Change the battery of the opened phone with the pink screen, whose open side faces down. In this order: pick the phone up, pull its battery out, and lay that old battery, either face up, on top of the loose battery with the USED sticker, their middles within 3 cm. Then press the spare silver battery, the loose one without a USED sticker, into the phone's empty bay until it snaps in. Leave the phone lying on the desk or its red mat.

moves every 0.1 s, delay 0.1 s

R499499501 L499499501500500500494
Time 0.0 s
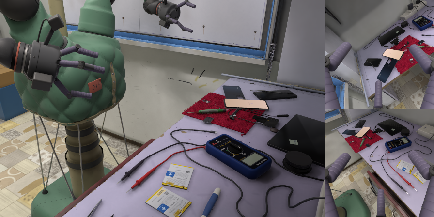C526 R464558407588534532545459421102e385460421 L527551544562515423422504438102e473456593

L501501498501502500500
L504504494503505501500
L509508487506509502500
L513513481509513502500
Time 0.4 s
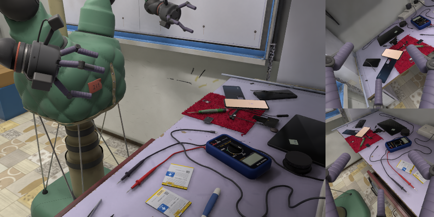C526 R464558407588534532545459421102e385460421 L528552543560516421420505440096e474456593

L516517476512516503500
L518519474513518503500
L519520473514519504500
L519520472514520504500
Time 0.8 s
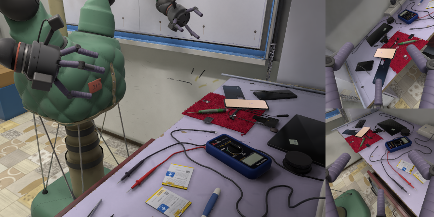C526 R464559407588535532545459421102e385460421 L534558534542530414409509459096e481457591

L520521472515520504500
L520521472515520503500
L520521472515519503500
L520522472516518503500
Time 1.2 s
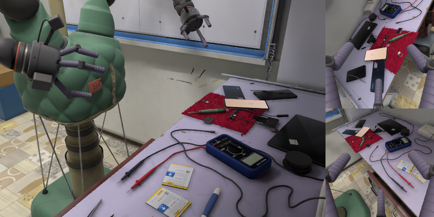C526 R464558407588535532545459421102e385460421 L541566524520546413402510482096e490460587

L522524471518516503500
L523526471519514503500
L523528471521512503500
L523529471522510503500
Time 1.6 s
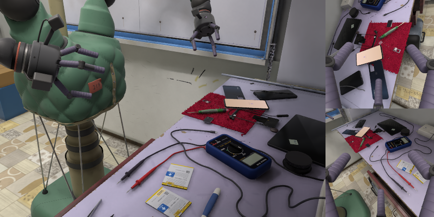C526 R464558407588535532545459421102e385460421 L547573516505561421400508499096e498462582

L523529471523508502500
L524529471524506501500
L524529472524503499500
L524530473525501499500
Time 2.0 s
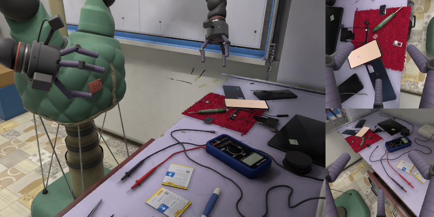C526 R464558407588535532545459421102e385460421 L554583506496579439401504511096e507466572

L523529474525500498500
L523529475525500498500
L523529475525500498500
L523529475525499498500
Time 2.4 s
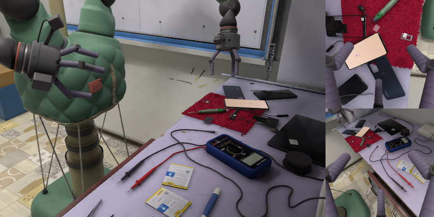C526 R464559407588535532545459421102e385460421 L563595496497594466401501513096e517474554

L522528477524499498500
L521526479523499497500
L517521483519500498500
L513515487515500498500
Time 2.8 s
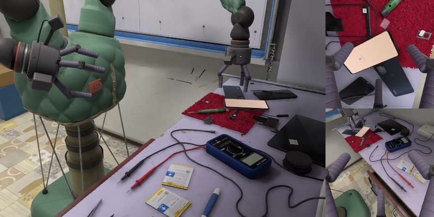C526 R464559407588535532545459421102e385460421 L570604489499600490401500513096e521485539

L508510492510500498500
L505506495506499499500
R500498501
R500498501 L501501499502500500500
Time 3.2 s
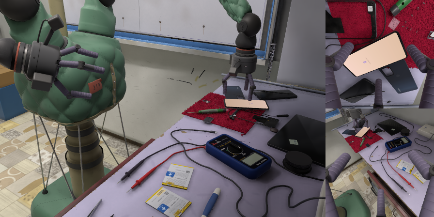C526 R463559407588534532545459421102e385460421 L572607486500600499401500513096e522489533

hold
hold
hold
hold
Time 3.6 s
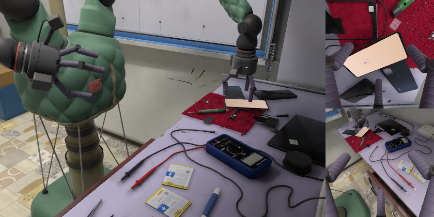C526 R464558407588534532545459421102e385460421 L572607486500600500401500513096e522490532

hold
L500498502
L499497502
hold
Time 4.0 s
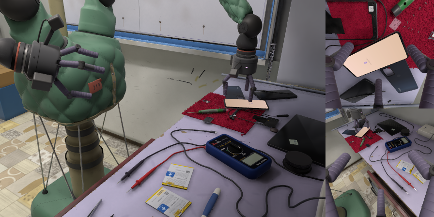C526 R464558407588534532545459421102e385460421 L572607486500600500401500513096e522490532

hold
hold
L499500502
L498506506
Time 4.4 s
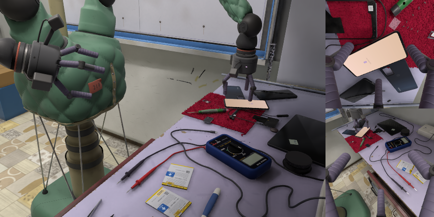C526 R464558407588534532545459421102e385460421 L572607486500600500401500513096e522490532

L496513510
L495517512499499499500
L495518512
L497515509
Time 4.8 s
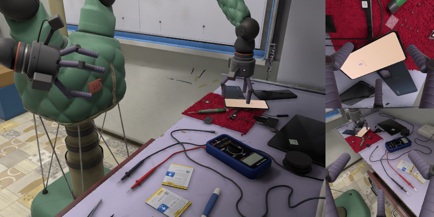C526 R464558407588534532545459421102e385460421 L571612489500600500401500512096e523492534

L498513506
L499511503500500500500
L499509502
hold
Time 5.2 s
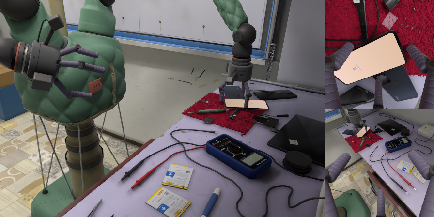C526 R464558407588534532545459421102e385460421 L570616491500600500401500512096e524494534

L500502501
hold
L500499500500500500476
hold
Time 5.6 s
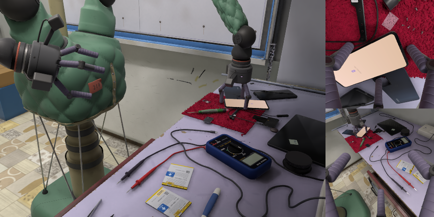C526 R464558407588534532545459421102e385460421 L570617491500600500401500512096e524495534

hold
hold
hold
hold
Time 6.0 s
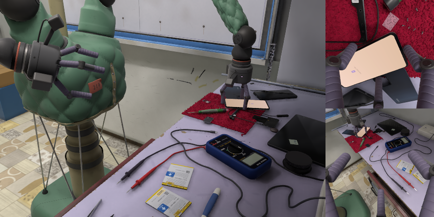C526 R464558407588534532545459421102e385460421 L570617490500600500401500512086e524495534

hold
hold
R502498501500500500494 L499488501
R506498501500499501500 L498477500499500500500
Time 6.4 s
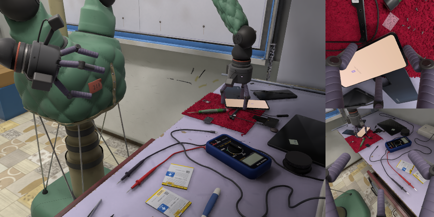C526 R464558407588534532545459421102e385460421 L570616491500600500401500512086e524495534

R510498501 L493466493493501501500
R513498501501498501500 L487461486487501503500
R516497501501498501500 L480461480481502505500
R519497501501498502500 L477462476478502506500
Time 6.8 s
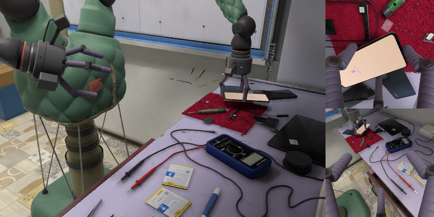C526 R468558407587535534547460421096e387461420 L567606487498599489401499513086e521486538

R522497501501497502500 L475463473476502506500
R524497500501497503500 L475464473475502506500
R526497500501497503500 L475465472475502507500
R527497500502497503500 L475466473475502507500
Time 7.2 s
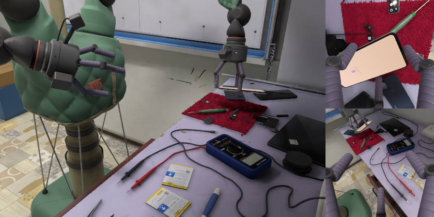C526 R474558407585537537550462422096e390461419 L560596479491594467401496516086e519479542

R528497501502497503500 L475469473475502507500
R528497501502497503500 L475471473475501506500
R528497501501497503500 L475474473475501506500
R528497500501496502500 L476477473474502506500
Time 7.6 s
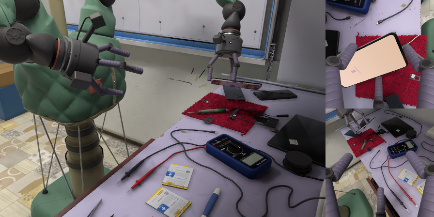C526 R485557407582540541555466424096e397462417 L551586469483579442402493520086e516475547

R528497500501496502500 L476480474474502506500
R528497500502497503500 L476483474474502506500
R528497500502497503500 L477485475474502506500
R527497501501497503500 L478487476475501506500
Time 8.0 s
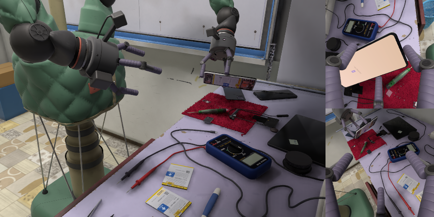C526 R494557406579541546559470425096e403465416 L543581461476559423403492524086e517478548

R528497501501497503500 L478489476475501506500
R528498501501497503500 L478489476475501506500
R527498502502496503500 L477490476475502506500
R527500505502496503500 L476490477475502506500
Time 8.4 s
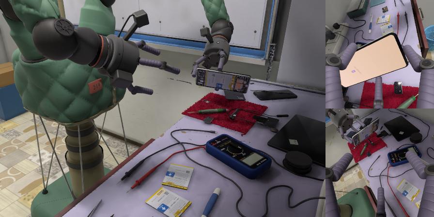C526 R502557406576543549562472427096e408466415 L537578454472538412404492527086e518483546

R525503509 L477490477475502506500
R523505513501497502500 L477490477475502506500
R519507516501498502500 L477490477475502506500
R515509519501498502500 L477489478475501506500
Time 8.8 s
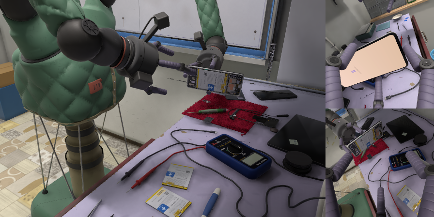C526 R510558409573544552566476429096e414469414 L529575446467511406405494532086e521493542

R511510520501498502500 L477490478475501506500
R508509519 L476490479475501506500
R506508517 L477490479475502506500
R505508515501499501500 L477490479475502506500
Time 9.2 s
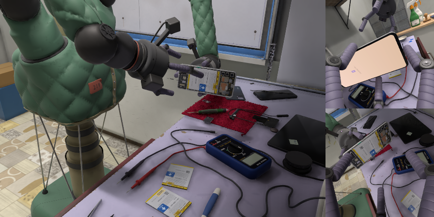C526 R514562414571545554568478430096e419471414 L522573438466482408406496535086e522505534

R504506514 L478491480477502506500
R503505512 L479492482479502506500
R502503509500499500500 L484493486483501505500
R501501506 L487494490487501504500
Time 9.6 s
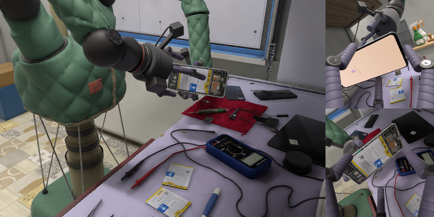C526 R516565419570545556569479431096e421472415 L515570431466456417408499538086e520520521

R501500504 L492496495492500502500
R501500504 L496497498
L499497500498500500500
hold
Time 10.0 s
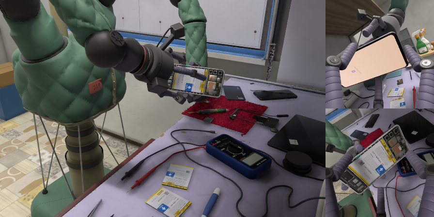C526 R516565420570545556569479431096e422473415 L513569429467450420408500538086e518523518

L499498501
hold
hold
hold
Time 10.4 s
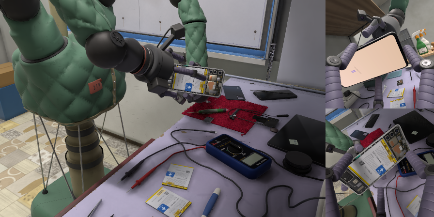C526 R516565420570545556569479431096e422473415 L513569429467449420408500538086e518523517

hold
R499497502
R499496502
hold
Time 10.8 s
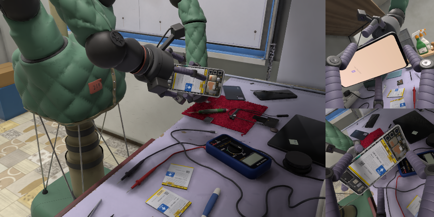C526 R516565420570545556569479431096e422473415 L513569429467449420408500538086e518523517

hold
hold
R503504510
R506509518
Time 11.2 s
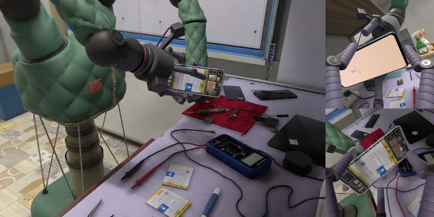C526 R516565420570545556569479431096e422472415 L513569429467449420408500538086e518523517

R508513523
R508512522
R506510518499500501500
R504507514
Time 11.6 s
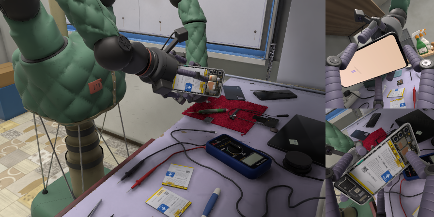C526 R519569427569545556569479431096e425474416 L513569429467449420408500538086e518523517

R503505511
R502504510
R500502507
R497500505
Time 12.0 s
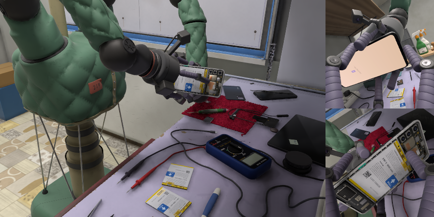C526 R520571429569546555569479431096e426474417 L513570430467449420408500538086e518523517

R494499505
R492499506
R490499506
R490498505
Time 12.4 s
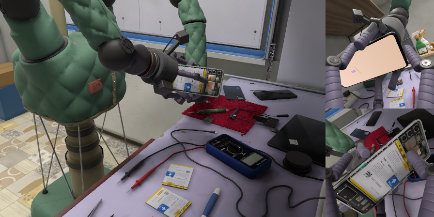C526 R519571430570546555569479431097e426474417 L512570430467449421408500539086e518523517

R491497502
R492496500
R493496500
hold
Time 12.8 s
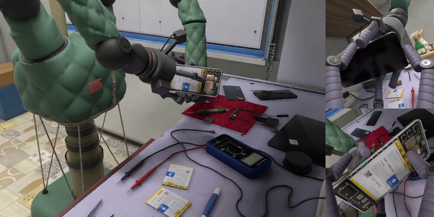C526 R518571430569546555569479431097e425473417 L511570430466449421408501540086e518523517

hold
hold
hold
R494496499
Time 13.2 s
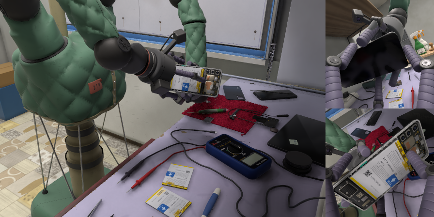C526 R518570429569546555569479431097e425473417 L511570430465449421408501540086e518523517

R493494495
R491491491
R489490491
R489491492
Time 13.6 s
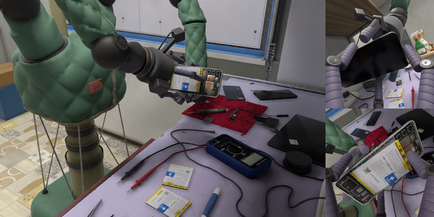C526 R516568426569546555569479431097e423472416 L512570430466449421408500539086e518523517

R490492494500499500472
R492495497
R495496500
hold
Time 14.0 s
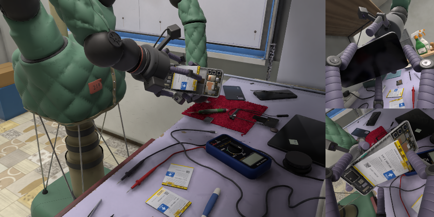C526 R514567424569546555569479431096e421471416 L512570430466449421408500539086e518523517

hold
hold
hold
hold
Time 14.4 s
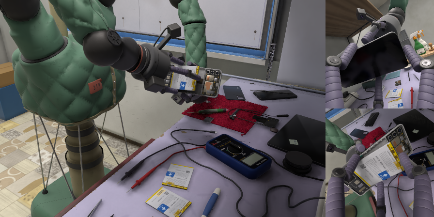C526 R515566422570546554568478430074e421471416 L511570431465449421408500540086e518524518

hold
R495501508502498500493
R495501508502498500504
hold
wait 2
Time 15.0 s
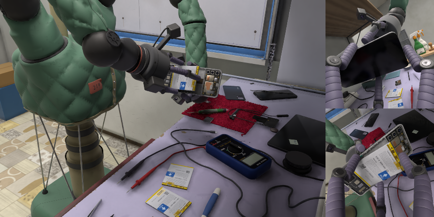C526 R515566422571546554568477430074e420471416 L511570430465449421408500540086e518523518

hold
R495501509501497501500
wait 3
R498500506
R500498502
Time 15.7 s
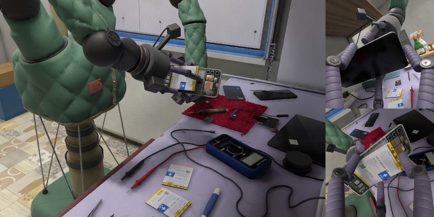C526 R515566422570546554568478430074e421471416 L511570431465449421408501540086e518524518

R502497499
R502495494
R497490486
R493488477499500502500
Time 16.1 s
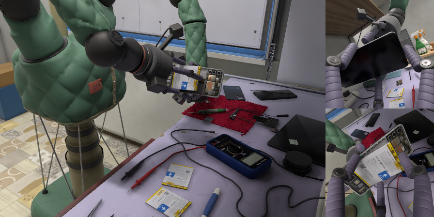C526 R516565421569546556570479431074e421472415 L513569430467449421408500539086e518523517

R491496467495501506500
R490508463490500511500
R491521462486500515500
R492528462484500517500
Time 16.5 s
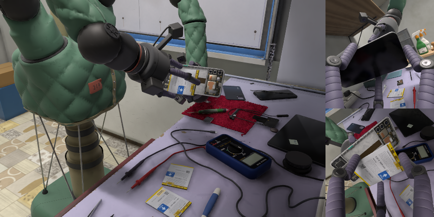C526 R512567409564556552572480433074e420472413 L513569429467449420408500538086e518523517

R492531463483501519500
R492532463483501519500
R492532464483501519500
R493532464483501518500
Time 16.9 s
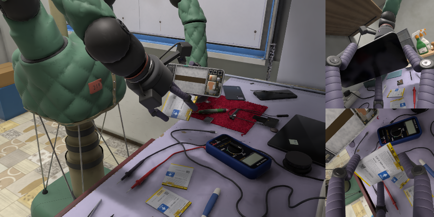C526 R510578397550577540575484436074e424475412 L513569429467449420408500538086e518523517

R493530465483501518500
R493528467484501517500
R494523473486501514500
R495518480490500511500
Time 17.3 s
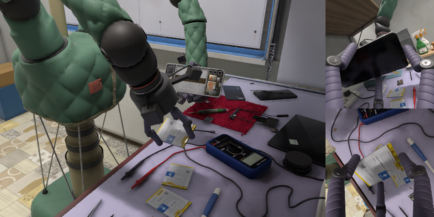C526 R507588386535590526577488438074e429479411 L513569429467449420408500538086e518523517

R497510488493500507500
hold
R499500499
hold
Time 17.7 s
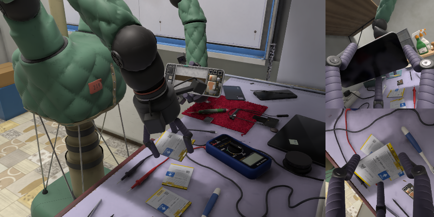C526 R507590383529593520578489439074e431481411 L513569429467449420408500538086e518523517

hold
R498505496498500502500
R497512490495500505500
R496522483491501510500
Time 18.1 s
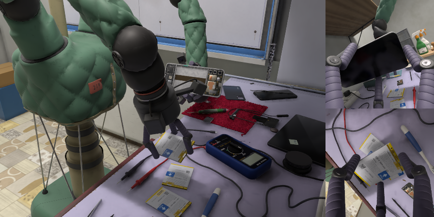C526 R506592381527594519578490439074e432482411 L513569429467449420408500538086e518523517

R496529477488501513500
R496534473486502515500
R495537471485502516500
R496537474486501514500
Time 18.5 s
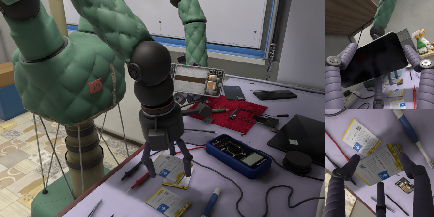C526 R505601374514599508579493439074e436488410 L513569429467449420408500538086e518523517

R496536480489501511500
R498530488493500507500
R498523494
R499516499
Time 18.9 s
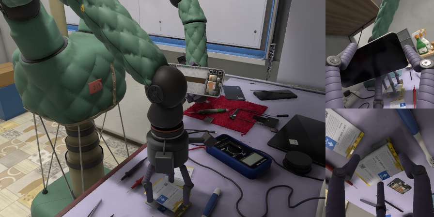C526 R504613368502600497579496439074e443499409 L513569429467449420408500538086e518523517

R499511501499500500512
hold
R500502501
hold
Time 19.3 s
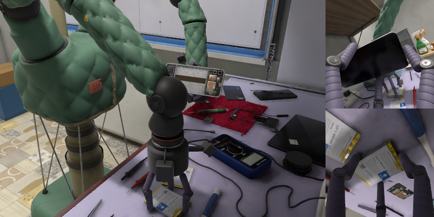C526 R504617368502600496579496439075e444503409 L513569429467449420408500538086e518523517

hold
hold
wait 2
R499487501
R500476502500502500495
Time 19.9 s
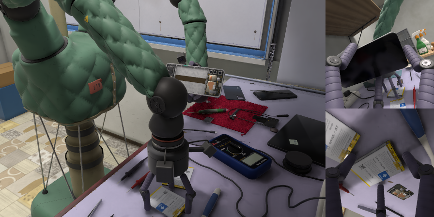C526 R504617368502600496579496439086e444503409 L513569429467449420408500538086e518523517

R501473507500508500500
R503478512500515500500
R504488517501521501500
R505493518501524500500
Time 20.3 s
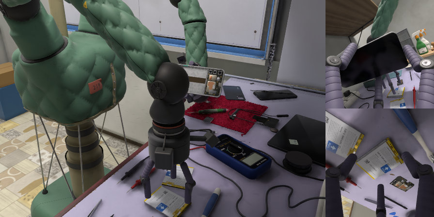C526 R505610370501600496570496429081e444497411 L513569429467449420408500538086e518523517

R505496519501525500500
R505497520501525500500
R505497520501525500500
R505497520501525500500
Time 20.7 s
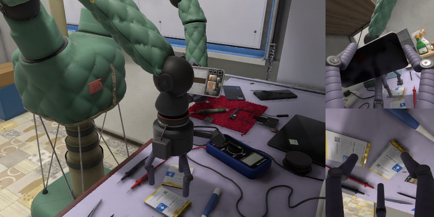C526 R507610375500600497551497414081e445496412 L513569429467449420408500538086e518523517

R505497520501525500500
R505497520501525500500
R505497519501525500500
R505497519501525500500
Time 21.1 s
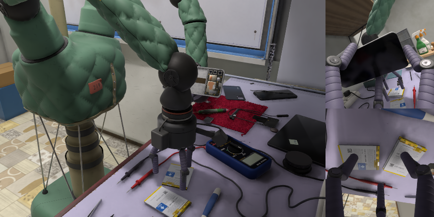C526 R509609381500600498525498403081e446495415 L513569429467449420408500538086e518523517

R505498519501525500500
R504498519501524500500
R504498516501521499500
R503498514501517499500
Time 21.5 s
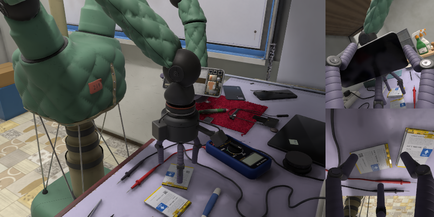C526 R510609387499600499498499400081e448494417 L513569429467449420408500538086e518523517

R502498510500512500500
R501498507500508500500
hold
hold
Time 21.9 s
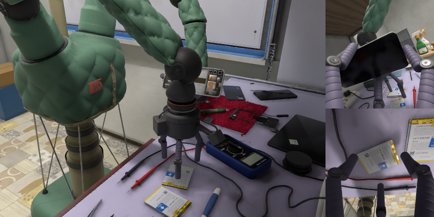C526 R511609390500600500484500401081e448493418 L513569429467449420408500538086e518523517

hold
hold
R499508500500500500503
R499516499
R499521499
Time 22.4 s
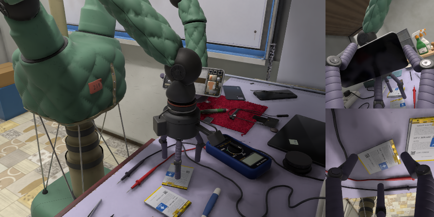C526 R511611390500600500483500401081e449495418 L513569430467449420408500538086e518523517

R500518499
R500514501
R499511501
R499507501
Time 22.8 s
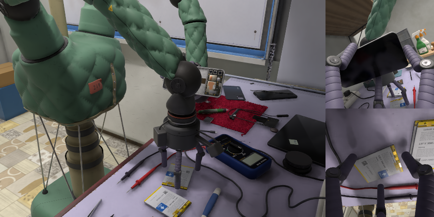C526 R512616390500600500483500401084e450498417 L513569429467449420408500538086e518523517

hold
hold
R499498501500500499486
R499498501
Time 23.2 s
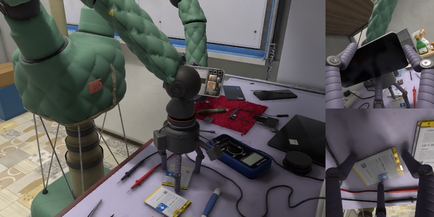C526 R511618390500600500483500401084e450500417 L513569429467449420408500538086e518523517

hold
hold
hold
hold
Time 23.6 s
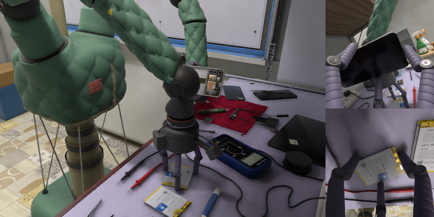C526 R511618390500600500483500401075e450500417 L513569429467449420408500538086e518523517

hold
R500499501500500500493
R500499501500500500504
hold
hold
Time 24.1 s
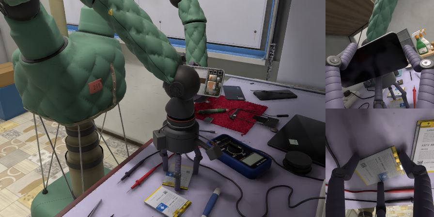C526 R511618390500600500483500401075e450500417 L513569429467449420408500538086e518523517

R499499501
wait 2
R499488501
R499477502500499499500
R501463503502495496500
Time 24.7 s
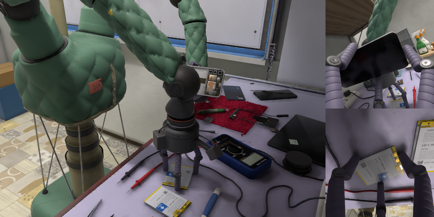C526 R511618390500600500483500401075e450500417 L513569429467449420408500538086e518523517

R501455507504490493500
R502452509505486490500
R503452511506483487500
R502454511507482486500
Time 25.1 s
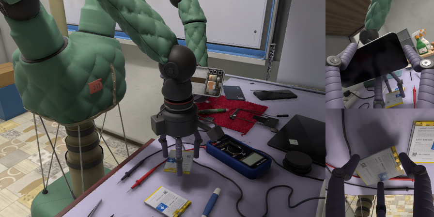C526 R512604392508600504494504400074e443487418 L513569429467449420408500539086e518523517

R502456511508481486500
R502458510508481486500
R502461510508481485500
R501465510507481485500
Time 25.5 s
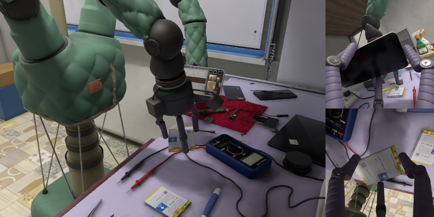C526 R513590395521597515516512402074e436478418 L513569429467449420408500538086e518523517

R500469510507481485500
R499472510507481485500
R499473509507481485500
R499473508508481485500
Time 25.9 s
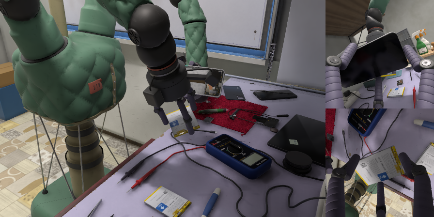C526 R513581398532590528538514409074e430474417 L513569429467449420408500538086e518523517

R500472509508481485500
R499472508507481485500
R499473509507481485500
R498473509507481485500
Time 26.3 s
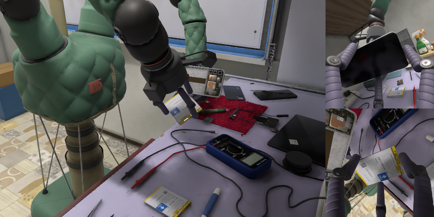C526 R513574400538583541556514419074e428474415 L513569429467449420408500538086e518523517

R498473509507481485500
R498473509507481486500
R498474510508481486500
R499475511508481486500
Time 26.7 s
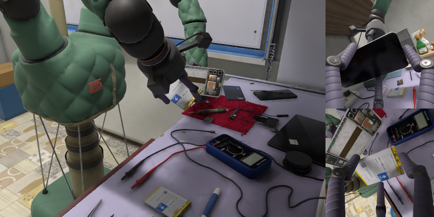C526 R513566402541573555574508433074e427475414 L513569429467449420408500538086e518523517

R500478513508481485500
R503486519507481485500
R506497527507482486500
R509506532506484487500
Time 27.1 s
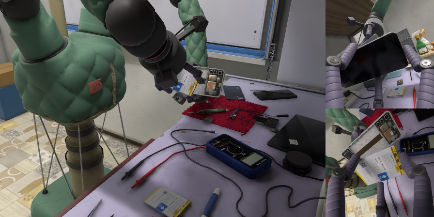C526 R513559407538560571588499453074e430480412 L513569429467449420408500538086e518523517

R510511533506486489500
R508511527504490492500
R506508519503493495500
R503504511
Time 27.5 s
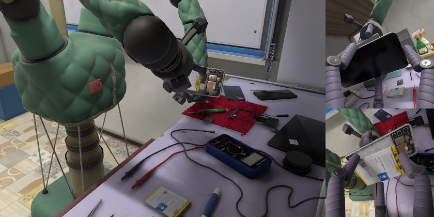C526 R516562416533551579594491467074e435485412 L513569429467449420408500538086e518523517

hold
hold
hold
hold
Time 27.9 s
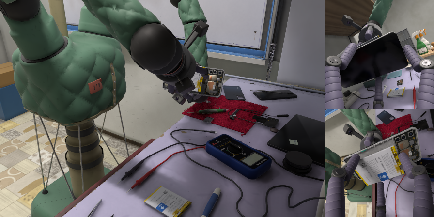C526 R517563418532550580594490469074e436486412 L513569429467449420408500538086e518523517

R502501507499500499500
R504504513
R505505516
R505504514
R504503512
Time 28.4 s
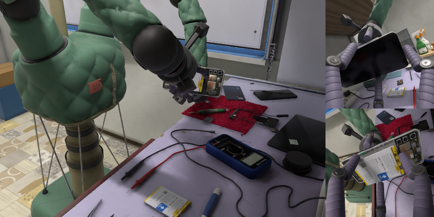C526 R518565421533551580594489469074e437485413 L513569429467449420408500538086e518523517

R503503509499500500510
R501502507499500500508
R500500504
hold
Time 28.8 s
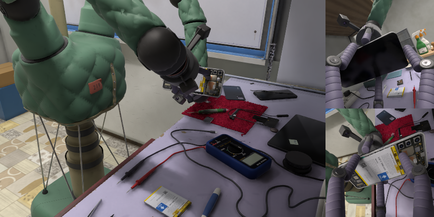C526 R519567424532551580594488469074e438485414 L513569430467449421408500538086e518523517

hold
hold
hold
hold
R498498499501502502500
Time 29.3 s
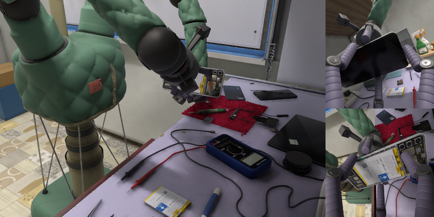C526 R519566424532551580594488469083e438485414 L513569429467449420408500538086e518523517

R497498498502503504500
R495497496503505507500
R494497495504506508500
R494497495504506508500
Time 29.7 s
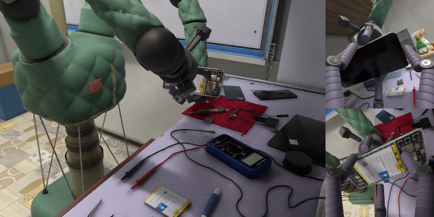C526 R518566422533551580593495464083e437485413 L513569429467449420408500538086e518523517

R495497496503505507500
hold
hold
hold
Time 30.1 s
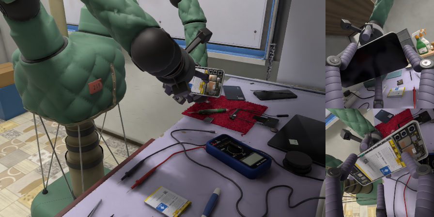C526 R517566421533551580592502460083e436485413 L513569429467449420408500538086e518523517

R499499501500500500462
hold
hold
hold
hold
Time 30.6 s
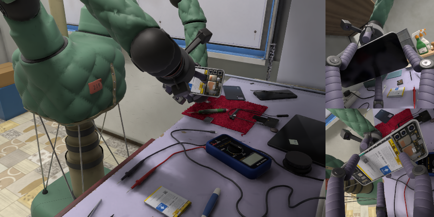C526 R517566421533551580592502460068e436485412 L513569429467449420408500538086e518523517

hold
hold
R500499504
R501501506
R502502507
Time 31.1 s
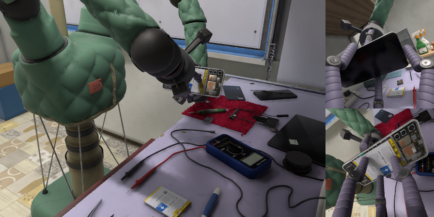C526 R517566421533551580592502460045e436485412 L513569429467449420408500538086e518523517

R502501506
R501501505500499499500
R501500505
R501502507500499498500
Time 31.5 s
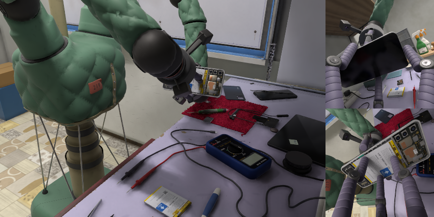C526 R518567423533550580592501461045e437485413 L513570430467449420408500538086e518523518

R502503510
R503505512
R504506514
hold
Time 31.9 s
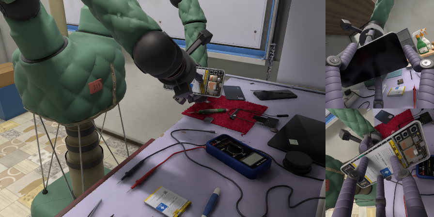C526 R518568424534550580592500461045e437486413 L513570430468449420407499537086e519523518

hold
R499501505500500500500
R496497498
R493492490
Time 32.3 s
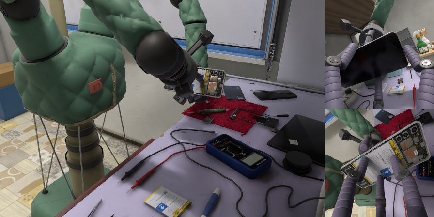C526 R519568424533550580592500462045e437486413 L514570431468449420407499538086e519523518

R491487484
R491485481
R492486483
R495491489
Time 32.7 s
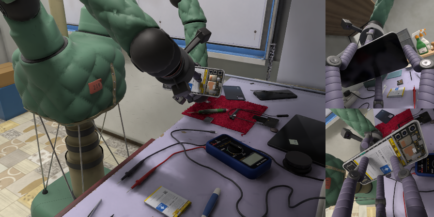C526 R516565419533550580592500461045e435485412 L513569429467449420408500539086e518523517

hold
hold
hold
hold
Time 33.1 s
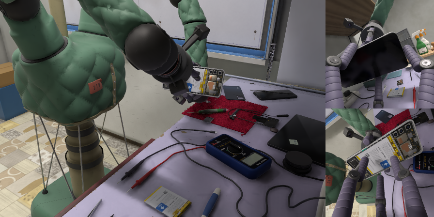C526 R515563417534550580592500461045e434485411 L513569429467449420408500538086e518523517

R495493493500500500540 L503499504503500499500
R490488485500502500540 L507500508507499498500
R482484483500508500540 L512502513513499496500
R474484488500514500540 L516504518518499495500
R469485494500519500537 L519505521521498494500
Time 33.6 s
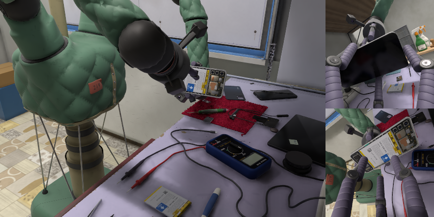C526 R512560413537550578590500457061e429481411 L515570432467457416407498538086e520517523

R466486496500522500500e455461505 L521505524523498493500
R467488498500522500500 L522506524524498493500
R468489498500521500500 L523506524525498493500
R474491499500518501500 L522507524525498493500
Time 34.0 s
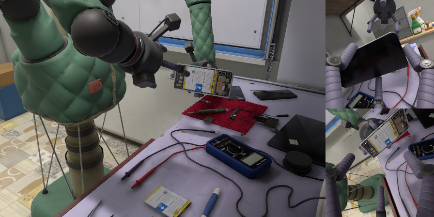C526 R503557411553550569580500440090e418471412 L521572438466479408407496535086e522508531

R479493499499514501500 L522506525525498493500
R487495500 L522507525524498494500
L524506526524498494500
R497498501500501500500 L524507526524498494500
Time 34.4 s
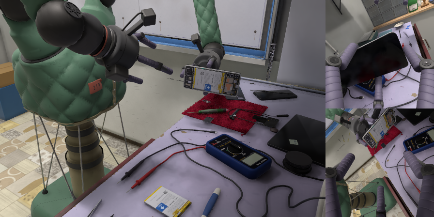C526 R496555411563550559568500427090e408464416 L529575445468507406405494532086e521496540

L523506526525498493500
L523506526525498493500
L523506526525498493500
L522506526525498493500
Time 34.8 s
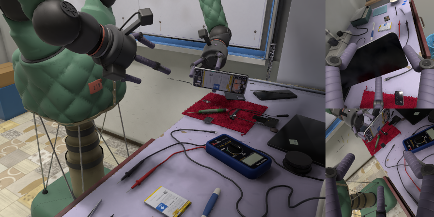C526 R495555411564550558567500426090e407463416 L536578453471535411404492528086e519486546

L523507526524498493500
L523508526524498493500
L524510527524498493500
L524513527525498493500
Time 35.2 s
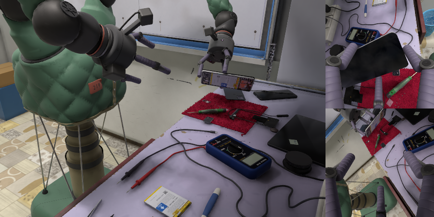C526 R495555411564550558567500426090e407463416 L544581461476560423403492524086e517478548

L524516528525497493500
L524519528525497493500
L525522528525498493500
L525525528525498493500
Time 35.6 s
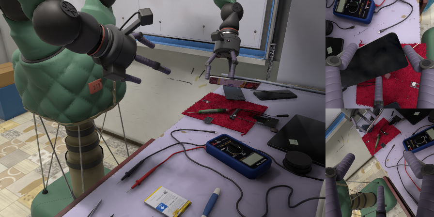C526 R495555411564550558567500426090e407463416 L552587471484582445402494519086e516475546

L526527529525498493500
L525529530525498493500
L525530530525498493500
L525531530525498493500
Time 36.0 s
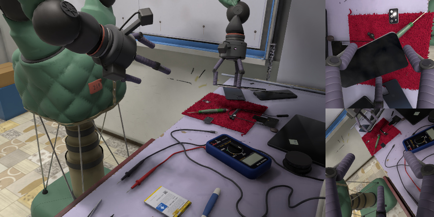C526 R495555411564550558567500426090e407463416 L560595479491593466401496516086e518478543

L524531529524498493500
L520533525521498494500
L515534519516499495500
L508531512510499497500
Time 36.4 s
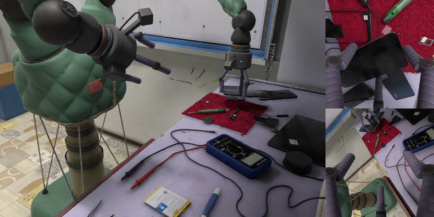C526 R495555411564550558567500426090e407463416 L568606488498600491401499513086e521486538

L503524507
L500517503
L499513502501500500510
hold
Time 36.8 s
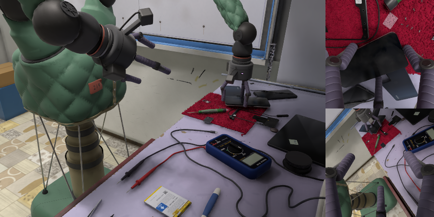C526 R495555411564550558567500426090e407463416 L571615490500600499401501512086e524494534

L499504501
hold
hold
hold
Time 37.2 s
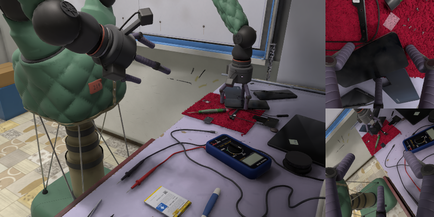C526 R495555411564550558567500426090e407463416 L571617490500600500401500512096e524495534

hold
hold
L499487501
L499475502498500500500
L499463506493500499500
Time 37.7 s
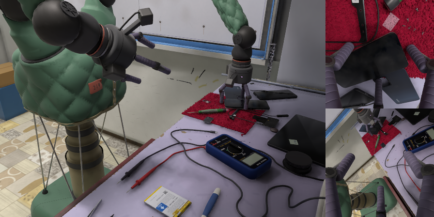C526 R495555411564550558567500426090e407463416 L570616491500600500401500512096e523493535

L498459512487500499500
L498459518481500499500
L498462520478500499500
L498465521477500499500
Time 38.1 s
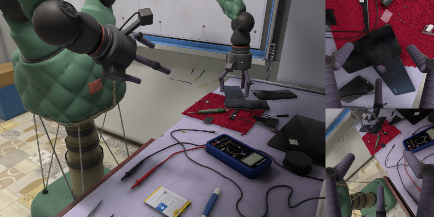C526 R495555411564550558567500426090e407463416 L570605493501599488401503512096e521484542

L498468521478500498500
L499473518481500498500
L500479514485500498500
L500487508
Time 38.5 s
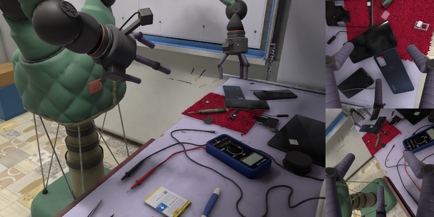C526 R495555411564550558567500426090e407463416 L570594500503593463401507511096e517474558

L500492504495500500500
hold
hold
hold
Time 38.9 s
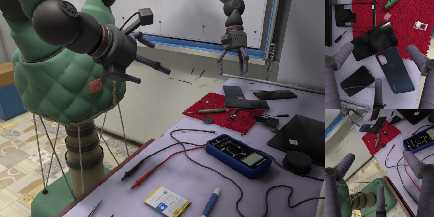C526 R495555411564550558567500426090e407463416 L570592501503590457401508510096e516473560

hold
hold
hold
hold
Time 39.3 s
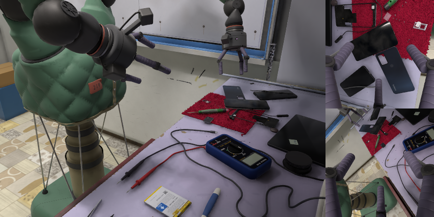C526 R495555411564550558567500426090e407463416 L570592502503590457401508510096e516473560

hold
hold
hold
hold
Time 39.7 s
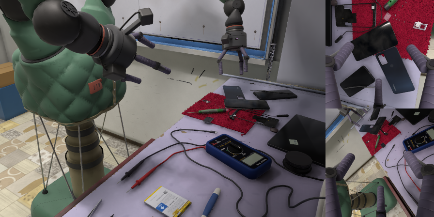C526 R495555411564550558567500426090e407463416 L570592501503590457401508510096e516473560

done
